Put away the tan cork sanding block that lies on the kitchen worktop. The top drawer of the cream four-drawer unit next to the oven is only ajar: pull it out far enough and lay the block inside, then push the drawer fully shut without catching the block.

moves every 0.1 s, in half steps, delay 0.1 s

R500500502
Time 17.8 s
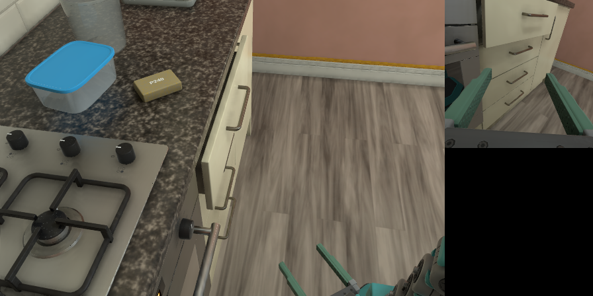C545 R536682351459512591591496541080e604635311

R500496500
R500482500e500484498
R500466502e498466498
R500456502e498456500
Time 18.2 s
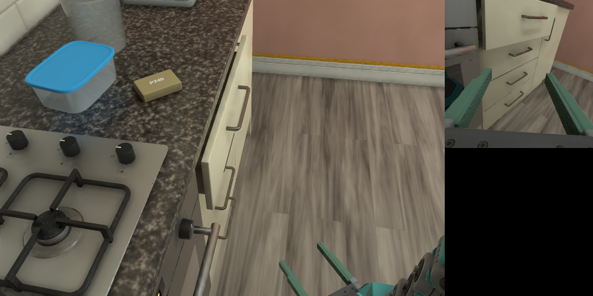C545 R536679351459512591591496542080e604633311

R500448500e502454502
R500452500e502456500
R500456502e500458498
R500460502e498460498
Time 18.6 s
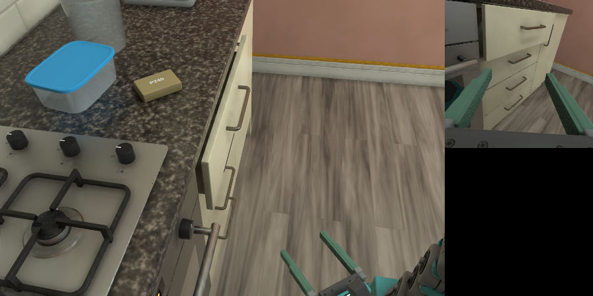C545 R536668351459512590591496542080e604623312

R502460502e500460500
R502462502e500460498
R500470502e495464493
R500486500e495480493
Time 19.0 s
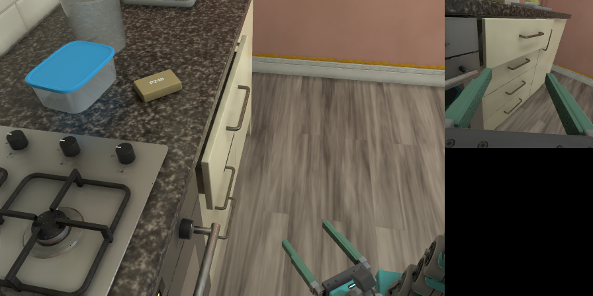C545 R536660351459512590591496542080e604614312

hold
hold
hold
R500498502
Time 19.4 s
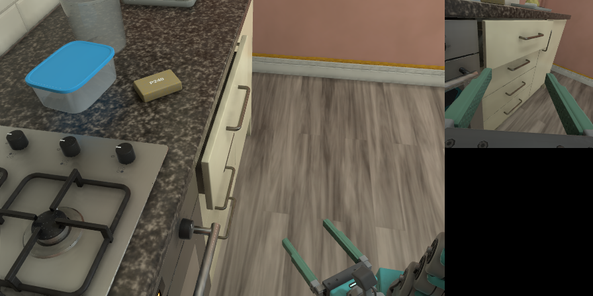C545 R536659351459512590591496542080e604612311

R499498506500500500460
R496500526501502494460e503502503
R493502550504504489460e499502512
R489500578508506483500e493502521
R488502596507506477460e492504527
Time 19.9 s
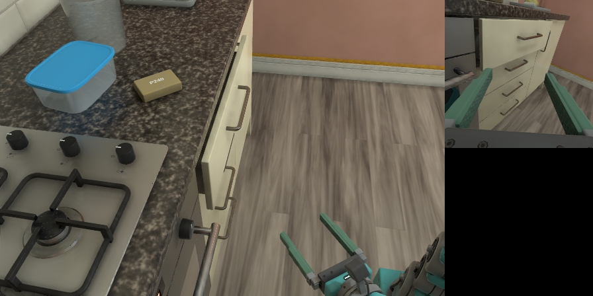C545 R535659356461512591591492540074e604612312

R488504604507508475464e488506526
R487502608507508475500e479504532
R487500610505506475500
R485502609506504473500
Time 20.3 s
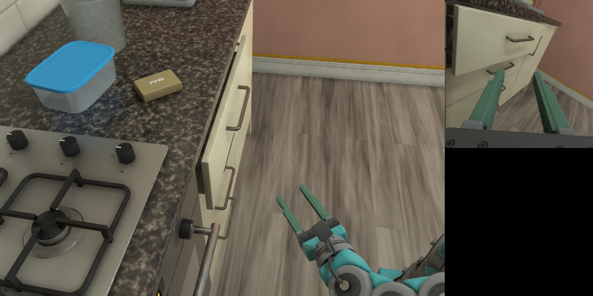C545 R532660378469512594590473533038e600613318

R487502608506504471500
R485504607504500470500
R485502607502496470500
R487502606503494468500
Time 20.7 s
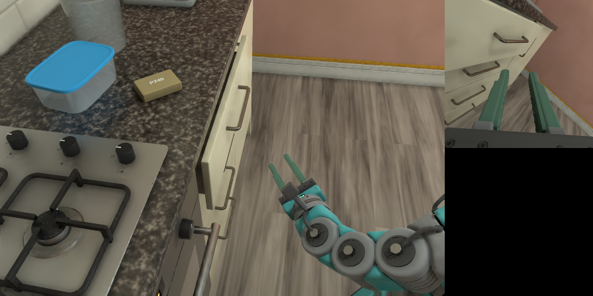C545 R528661401475515596583453529029e593613328

R488502602501490466500e487496548
R487502597501486466500e493494550
R489500588501482466500
R491498580501480467500
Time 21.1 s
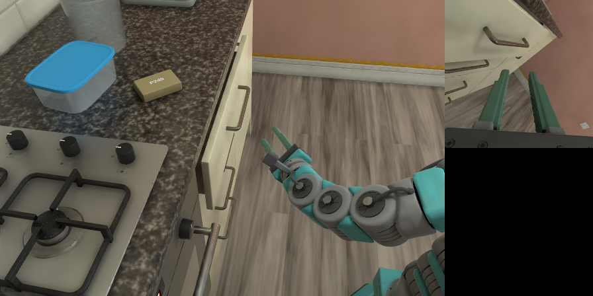C545 R525661423474520594567434533029e589612338

R493498572499478469500
R492498564498476471500
R492498554500474473500
R494496548500472473500
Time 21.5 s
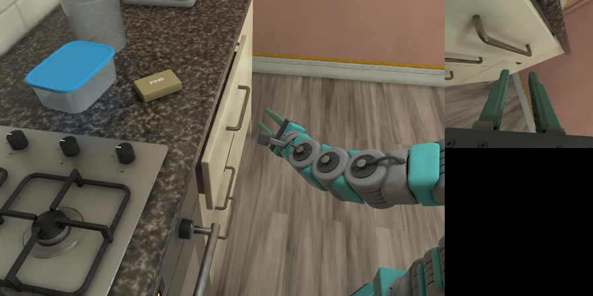C545 R523662439466527590544420541029e589611345

R495496544502470474500
R494496538501470476500e508492528
R497498532501470476500
R500494531501468478500
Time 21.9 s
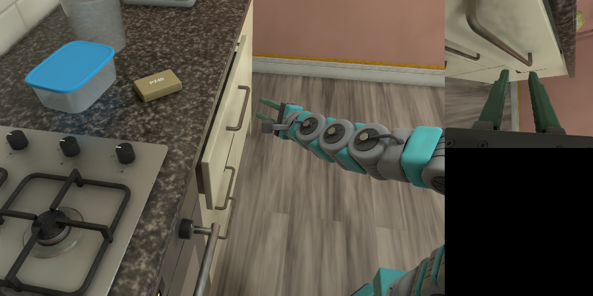C545 R521661449454534582518413547029e589610350

R498494526500468480500
R497492522502468480500
R500494518502468480500
R502496517502468480500
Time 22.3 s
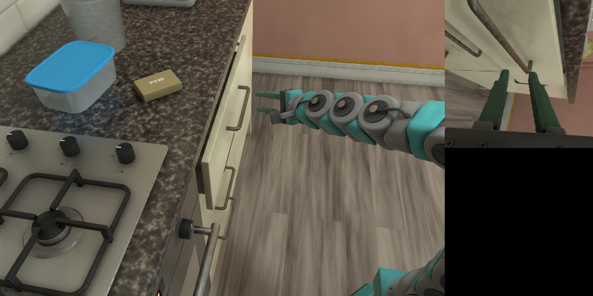C545 R521661454443542571493412547029e594607360

R501496515504468482500
R499496512504466482500
R502498511504466482500
R504496511506466483500
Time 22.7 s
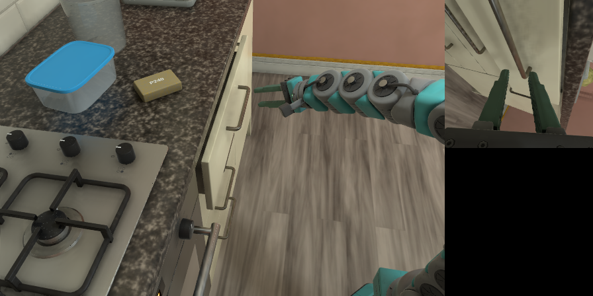C545 R521660458435550557469414540029e599604370

R504492511506468483500
R504496509505468485500
R502498509505468487500
R500496508505472487500
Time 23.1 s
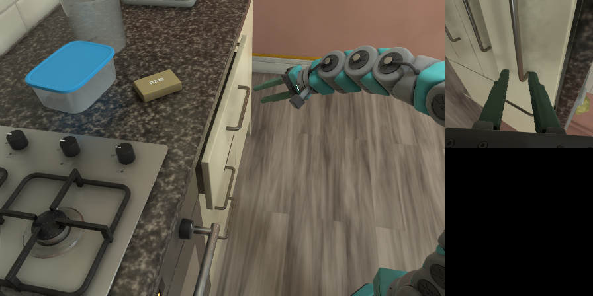C545 R522659460429557541448418524029e602603383

R501496506506478489500
R501496504505484495500
R502500500500492498500
hold
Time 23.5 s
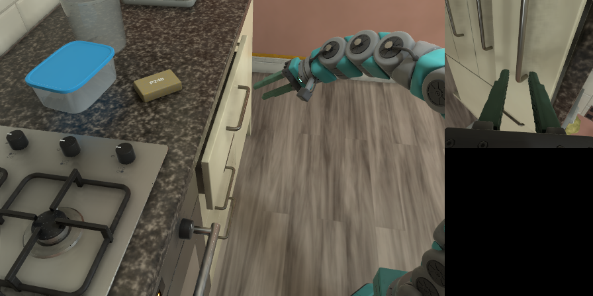C545 R522659462427561532440421513029e603603387

R500500500
hold
R498500500
R485510505
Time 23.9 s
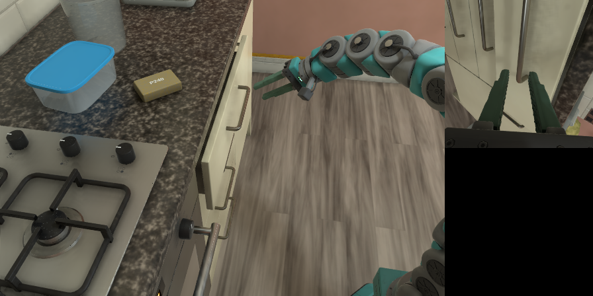C545 R522659462427561532440421513029e602603388

R469524510
R463530512
R463526512502500500500
R469522512
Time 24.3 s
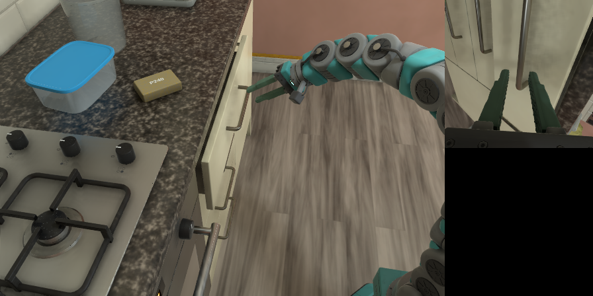C545 R516663463427561532439421513029e598605391

R475520511
R487512505
hold
hold
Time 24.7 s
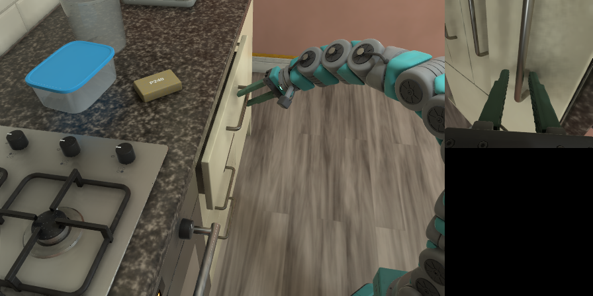C545 R511668466428561532439421513029e594607395

R500498498500500500471
R500498500
hold
hold
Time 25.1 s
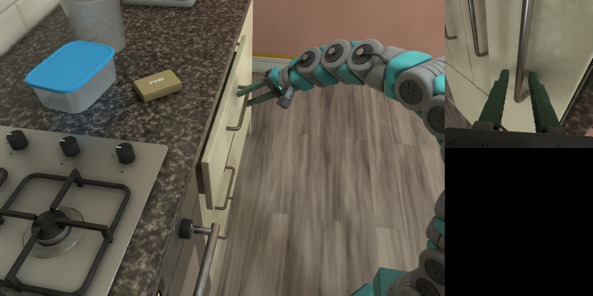C545 R511668466428561532439421512029e594607395

hold
hold
R504500499
R517500496
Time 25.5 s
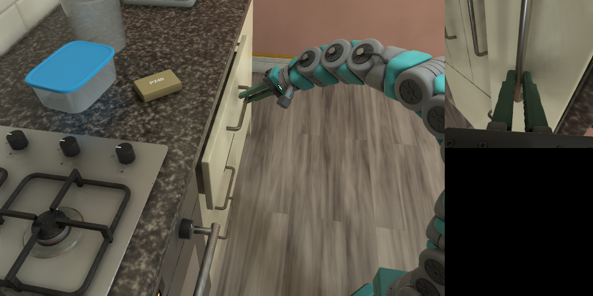C545 R511668466427561532440421512011e594607395

R537500492
R562500487
R580500482
R588500480
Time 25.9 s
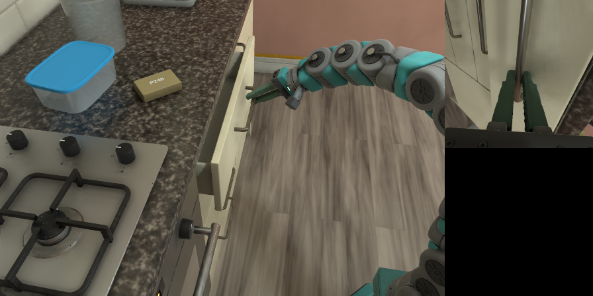C545 R518668464427560533440421512011e600606393

R590500481
R590500481
R590500481
R590500481
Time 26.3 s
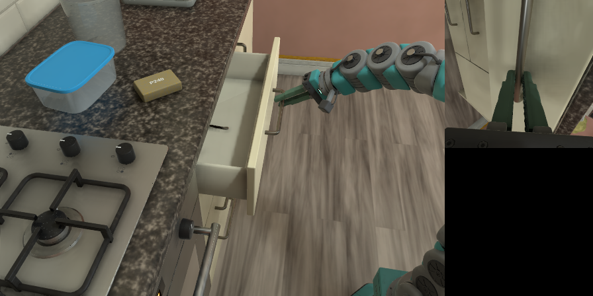C545 R537668460427560533440421512011e616605387

R592500481
R588500480e569504474
R580500482e567508476
R562500487e549506480
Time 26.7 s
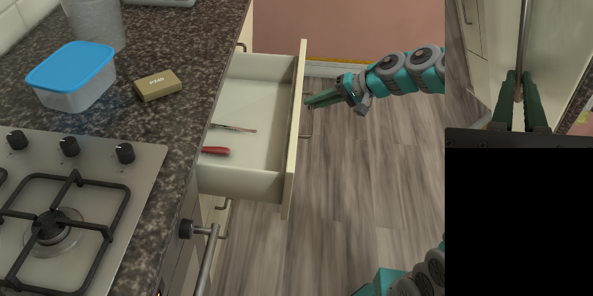C545 R557668456427560532440421512011e632606381

R543500491e532504486
R522500494
R509500498
hold
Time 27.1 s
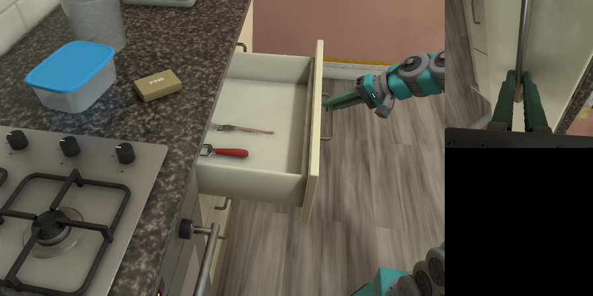C545 R567668454427560532440421512011e640607378

hold
R498500500500500500500
hold
hold
hold
R500500500500500500517
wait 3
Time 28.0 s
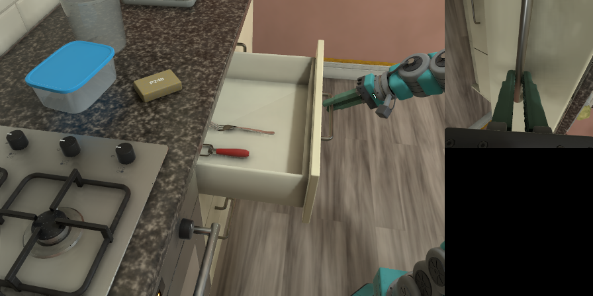C545 R567668454427560532440421512017e640607378

hold
hold
R504494499
R521480490
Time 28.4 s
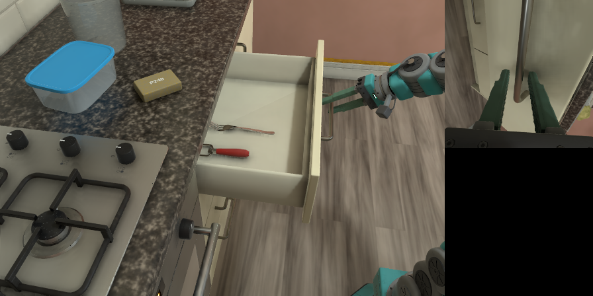C545 R567668454427560532440421512028e640607378

R536462485496500499540
R540438496490502498540
R530424513482504498540
R509420535474506496540
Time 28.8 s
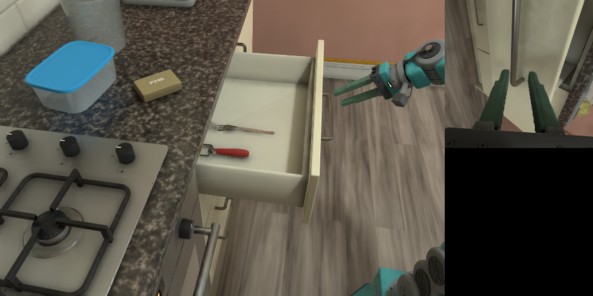C545 R575657452428562530439422517028e641603373

R482424545468506497540e431464573
R452430541465508501540
R430440530466508505533
R411452515467508509500
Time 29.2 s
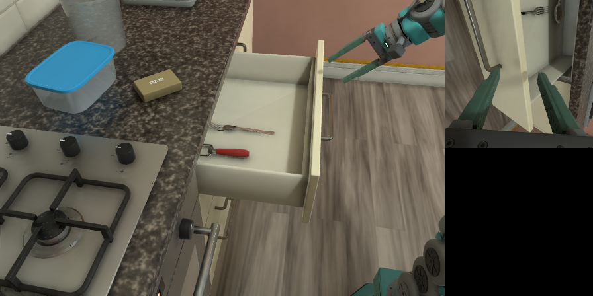C545 R569641461431570518440430538061e628596386

R397460504466510513500
R389470494466510515500
R388476490468510518500
R386480486468508518500
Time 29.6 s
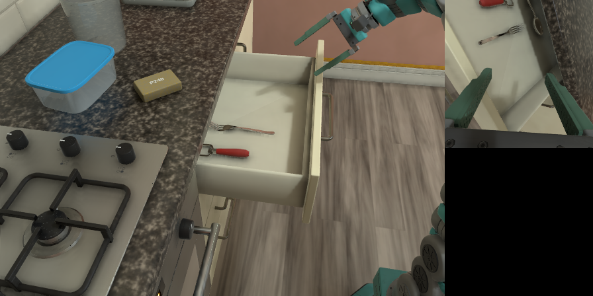C545 R547633461426567506448438559080e617597399

R387484484468506518500
R388486480468506518500
R388488478466506515500
R386490477464504513500
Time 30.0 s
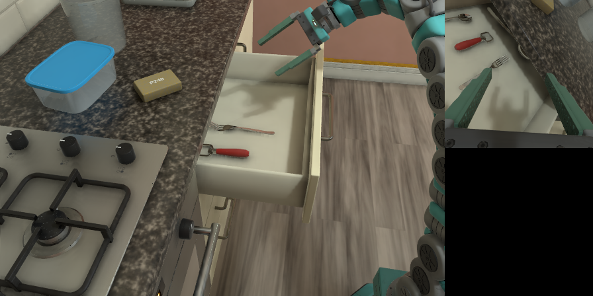C545 R523630457419558494458450575080e607600407

R387490475464504513500
R389492476464502513500
R391492476463502510500
R392488477461500508500
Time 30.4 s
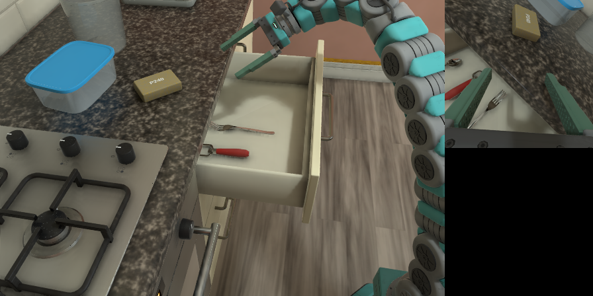C545 R499629453415549481463469587080e594607416

R397490476464500506500
R402490479466500507500
R416492480468498505500
R438492485477498503500
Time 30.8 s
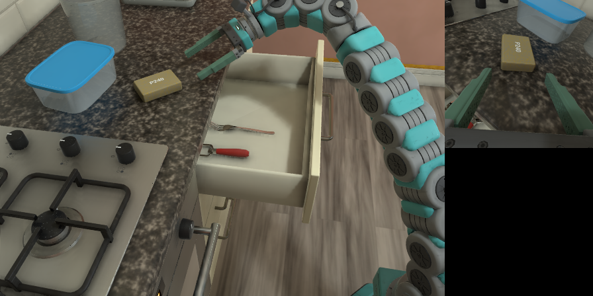C545 R477627448414540469463492592080e579617427

R459492489485500503500
R481494494
hold
R500496498500500502500
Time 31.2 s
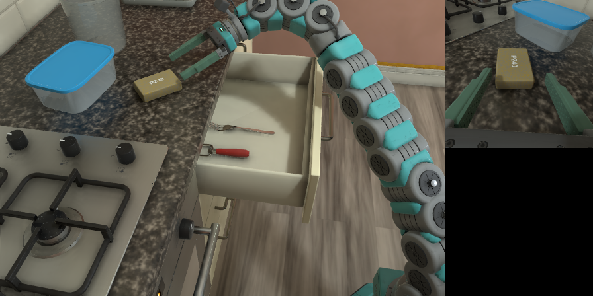C545 R470627447414536465462500593080e571626434

R500498498
hold
hold
R503494497
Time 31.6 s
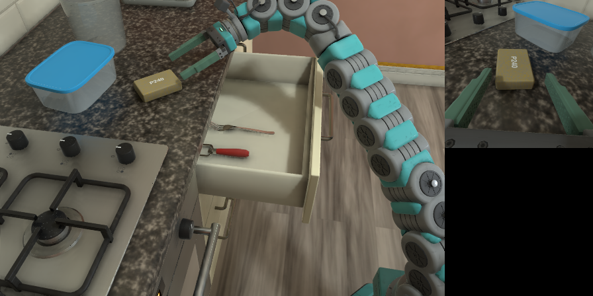C545 R470627446414536464462501593080e571625433

hold
hold
hold
R488516489
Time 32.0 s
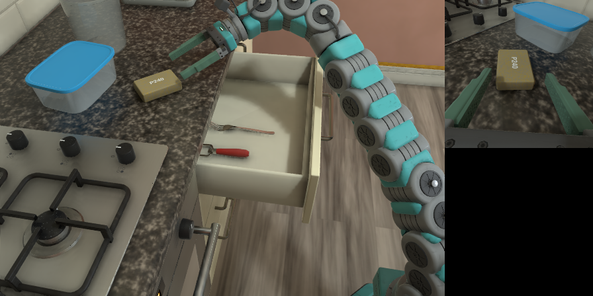C545 R470626446414536464462500593080e571625433

R474534480
R467536474
R468530477
R471516482
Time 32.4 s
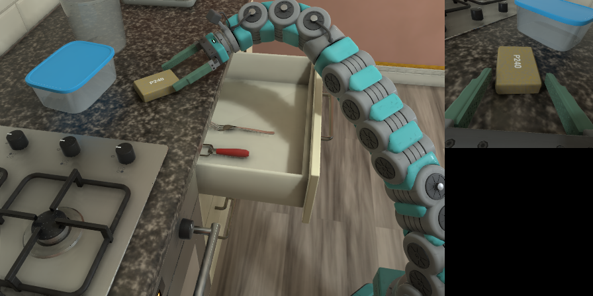C545 R463634442414535464462500592080e568624428

R473508484
R484504488
hold
hold
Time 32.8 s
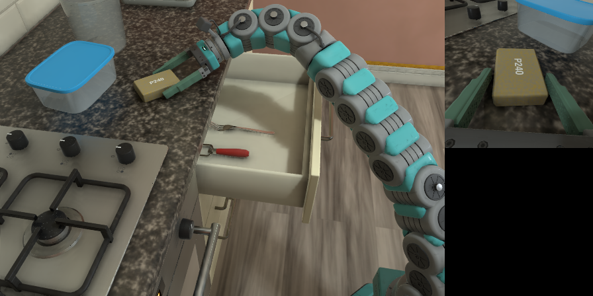C545 R459635440414536464462500593080e565625427

R502496498500500502460
R501498496500500502460
R501498496502500500460
R501496496502500500460
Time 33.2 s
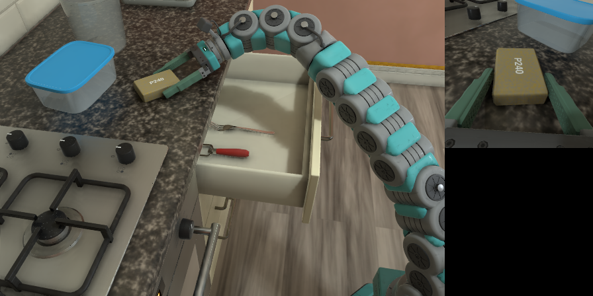C545 R459635440413535464462500593071e565625426

R502496498500500500490
R502496498500500500490
R502494498500500500490
R511476498
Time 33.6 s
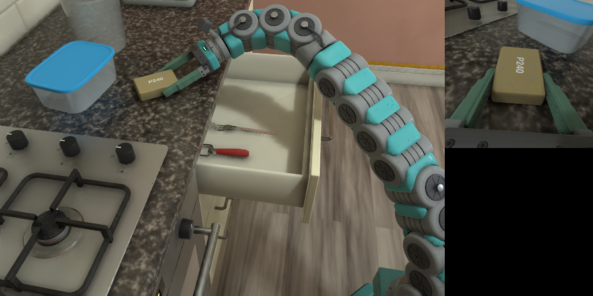C545 R459635440413535465462500593067e565625426

R520458500500502500500
R536454514500510500500
R545462526500518500500
R544472524502518500500
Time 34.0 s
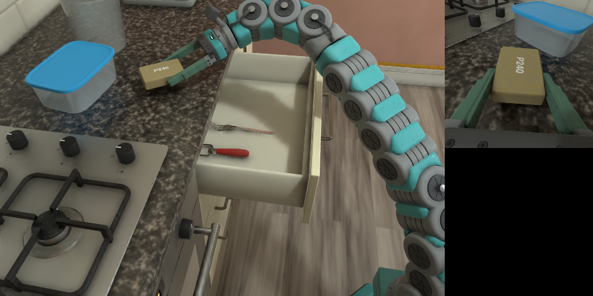C545 R465627443412535469467500594067e569622426

R533484517502514500500
R516492510500508500500
hold
hold
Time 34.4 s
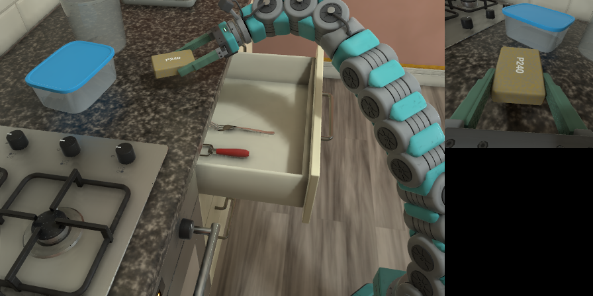C545 R471624446409535477475500597067e575615420

hold
R527498506501506496504
R555498512502512492500
R580496517503518488500
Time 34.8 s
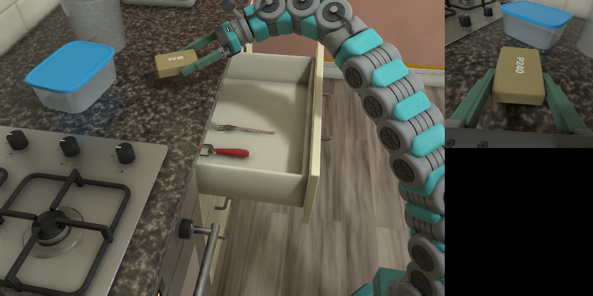C545 R476625448409537481479500598067e579612416

R593500522503522484500
R603502526502524482500
R605504527502524482500
R606506529500526482500
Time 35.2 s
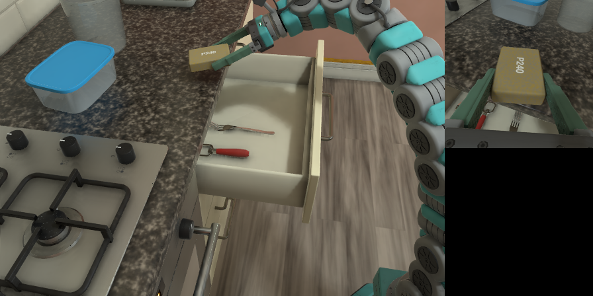C545 R495625453411546495495500600067e589605407

R604512529500526480500e546472459
R591532534498528479500
R574550538496530479500
R548572543496530479500
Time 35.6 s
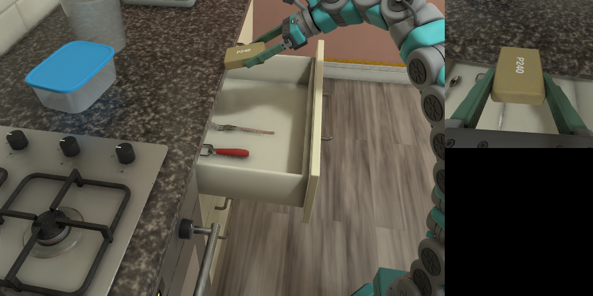C545 R515630460419558512515500599067e598599398

R523592546496528479500
R501600543496526481500
R485596540497522485500
R472588533496516489500
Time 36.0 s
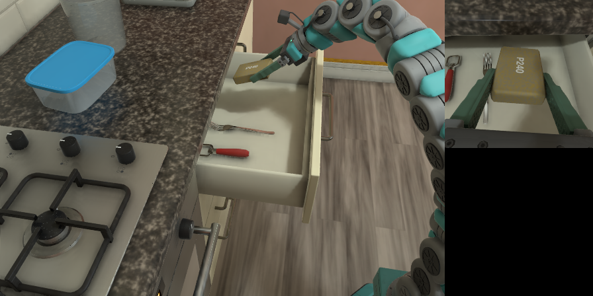C545 R519650470432569525535500594067e592602395

R461580528497512493500
R451568526499508496500
R444558523
R445546519
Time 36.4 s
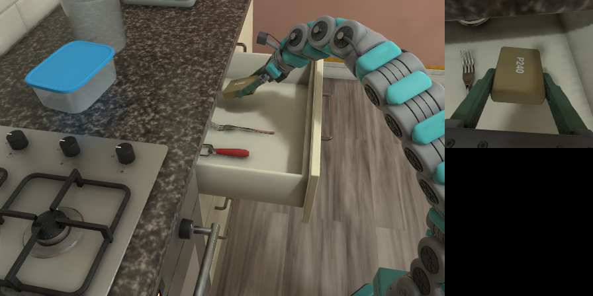C545 R510667476438573529542500591067e581610400

R454540513
R470534506
R483526502
R494520501
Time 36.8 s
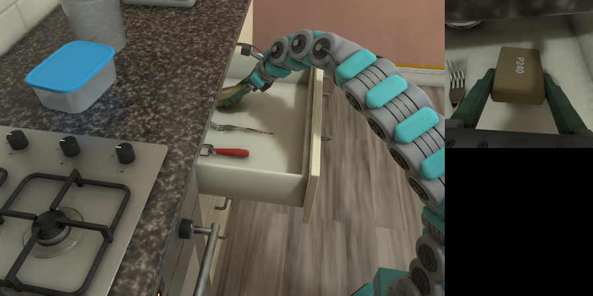C545 R502676479438573529542500591067e574616405

R498524498
R497532497
R494532499499500496512
hold
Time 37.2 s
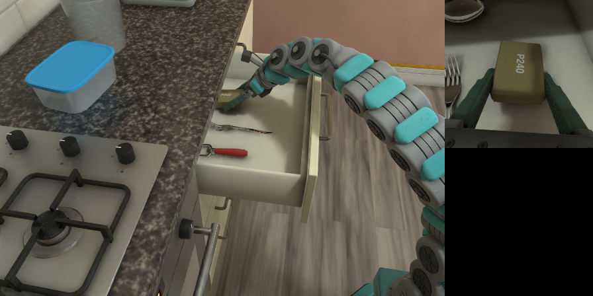C545 R501680479437571530542500591068e573617405

R498508500
hold
hold
hold
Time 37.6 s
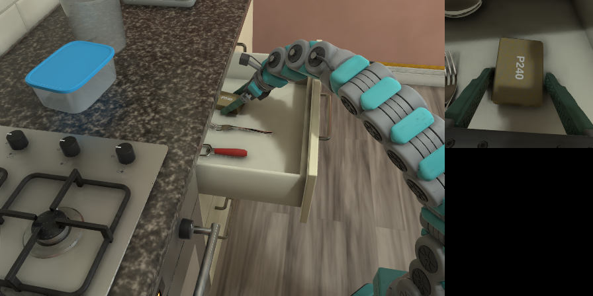C545 R501682479438572529542500591080e572619405

hold
R516476491
R532454484
R545440479
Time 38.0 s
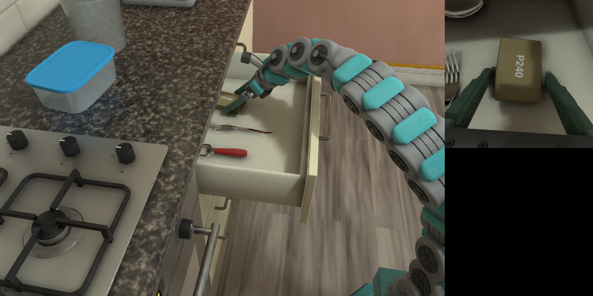C545 R504677478438572530542499591080e574616403

R554438479498498500500
R564434479498496498500
R574432479498492498500
R582432481498490498500e565460494
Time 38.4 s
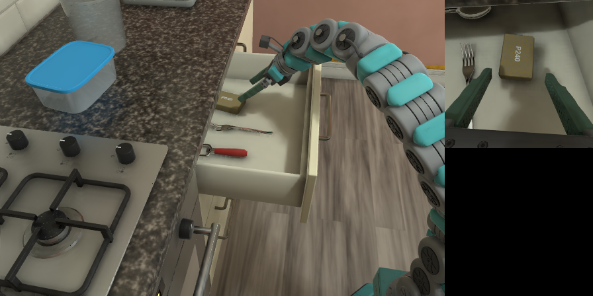C545 R515665474438573528540500591080e581610399

R587436484497490495500e568464498
R589438485497490495500
R590440483497490495500
R594448481497488495500
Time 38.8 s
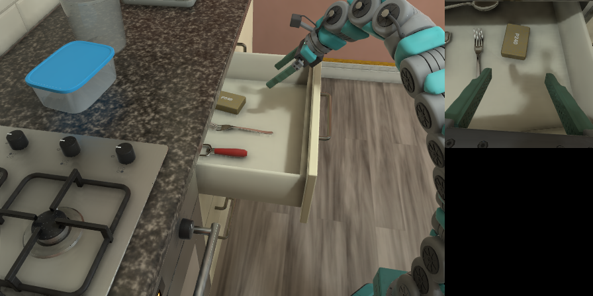C545 R534651470438575523534500594080e595602396

R598456482498488498500
R602470481498488500500
R607486480498486500500
R604506484500486500500
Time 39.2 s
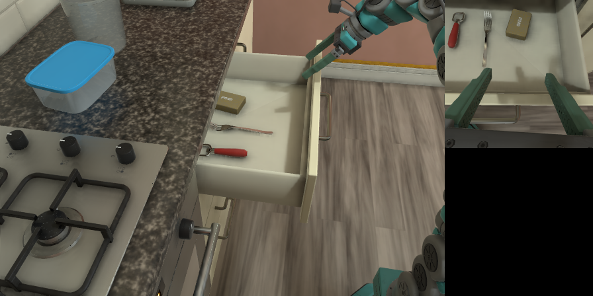C545 R556643466437576517525500597080e610597395

R596526484500488500500
R562548489498492500500
R523564497498496500500
R489554502
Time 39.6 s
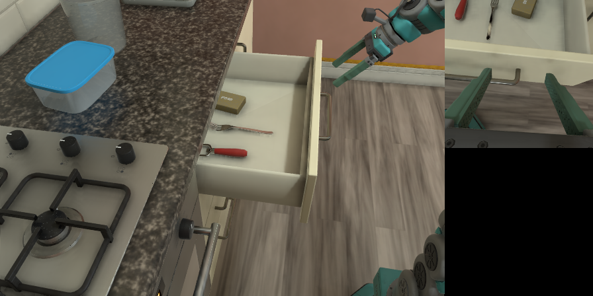C545 R572653464435575512518500598080e623598395

R471526504
R464510506
R461504508
R453500508
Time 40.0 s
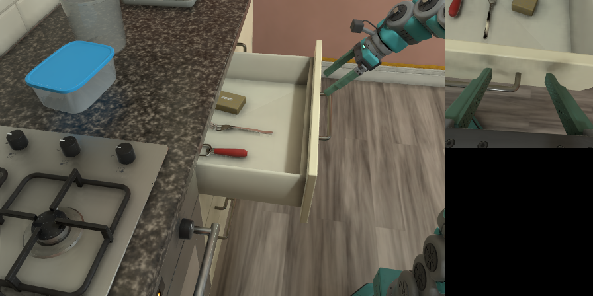C545 R566656465435575512518500598080e619599396

R443500510502500502500
R425500515
R408498517501498504500
R400498519501498504500
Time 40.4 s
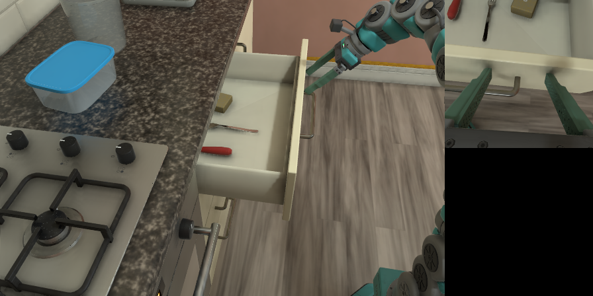C545 R553656468434575512518500598080e612601399

R397498521501500506500
R397500521503500507500
R400500519503500505500
R400498519501500504500
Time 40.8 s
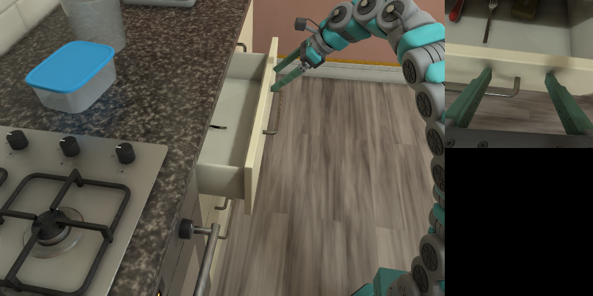C545 R528656473432572512518500598080e597605407

R400498519501500506500
R410500517503500507500
R423498516
R441498510501500504500
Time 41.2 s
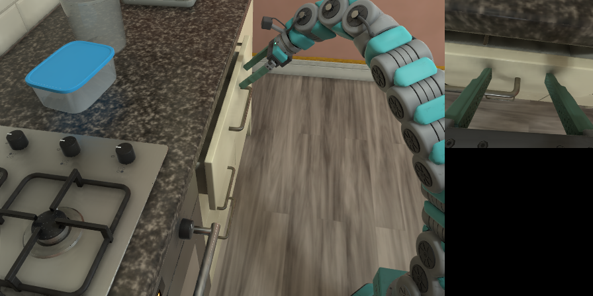C545 R509656477430570512517500598080e588610413

R454498506
R464498506
R472496504502500502500
R505490497
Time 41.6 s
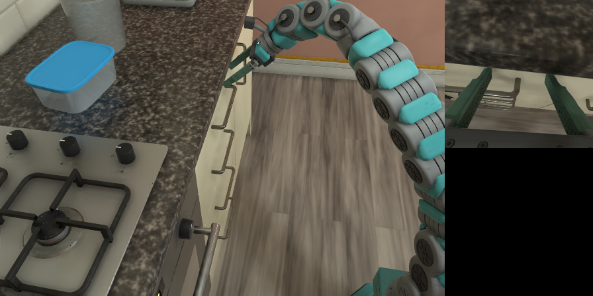C545 R499657479429569512518500598080e582614418

R543480489
R575470484
R590468481
R590466481
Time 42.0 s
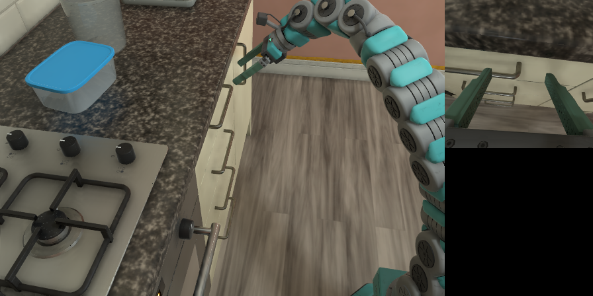C545 R510652476428568513518500598080e587610414

R581472483e556470477
R564478487
R543484489
R524492495
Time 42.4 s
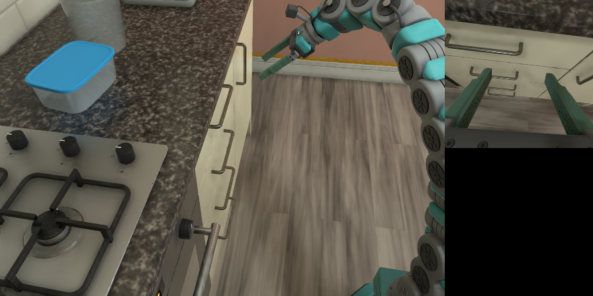C545 R525647473428568513518500598080e598604408

hold
hold
hold
hold
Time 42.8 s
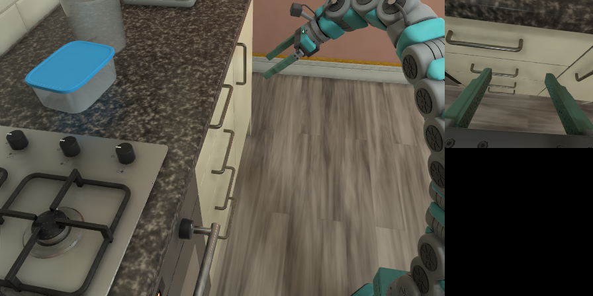C545 R527647473428568513518500598080e600603407

hold
hold
hold
hold
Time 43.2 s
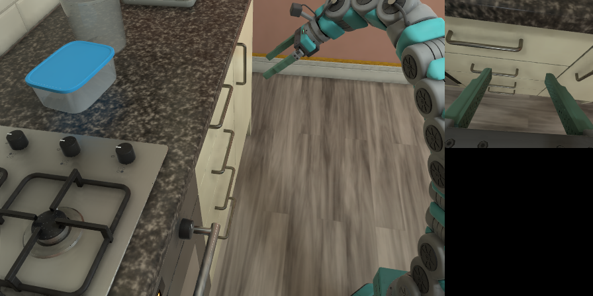C545 R527647473428568513517500598080e600603408

hold
hold
hold
hold
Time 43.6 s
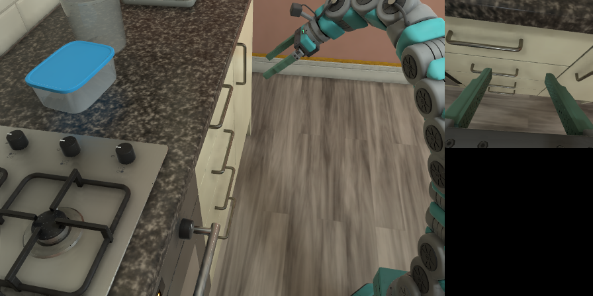C545 R527647473428568513517500598080e600603408

done
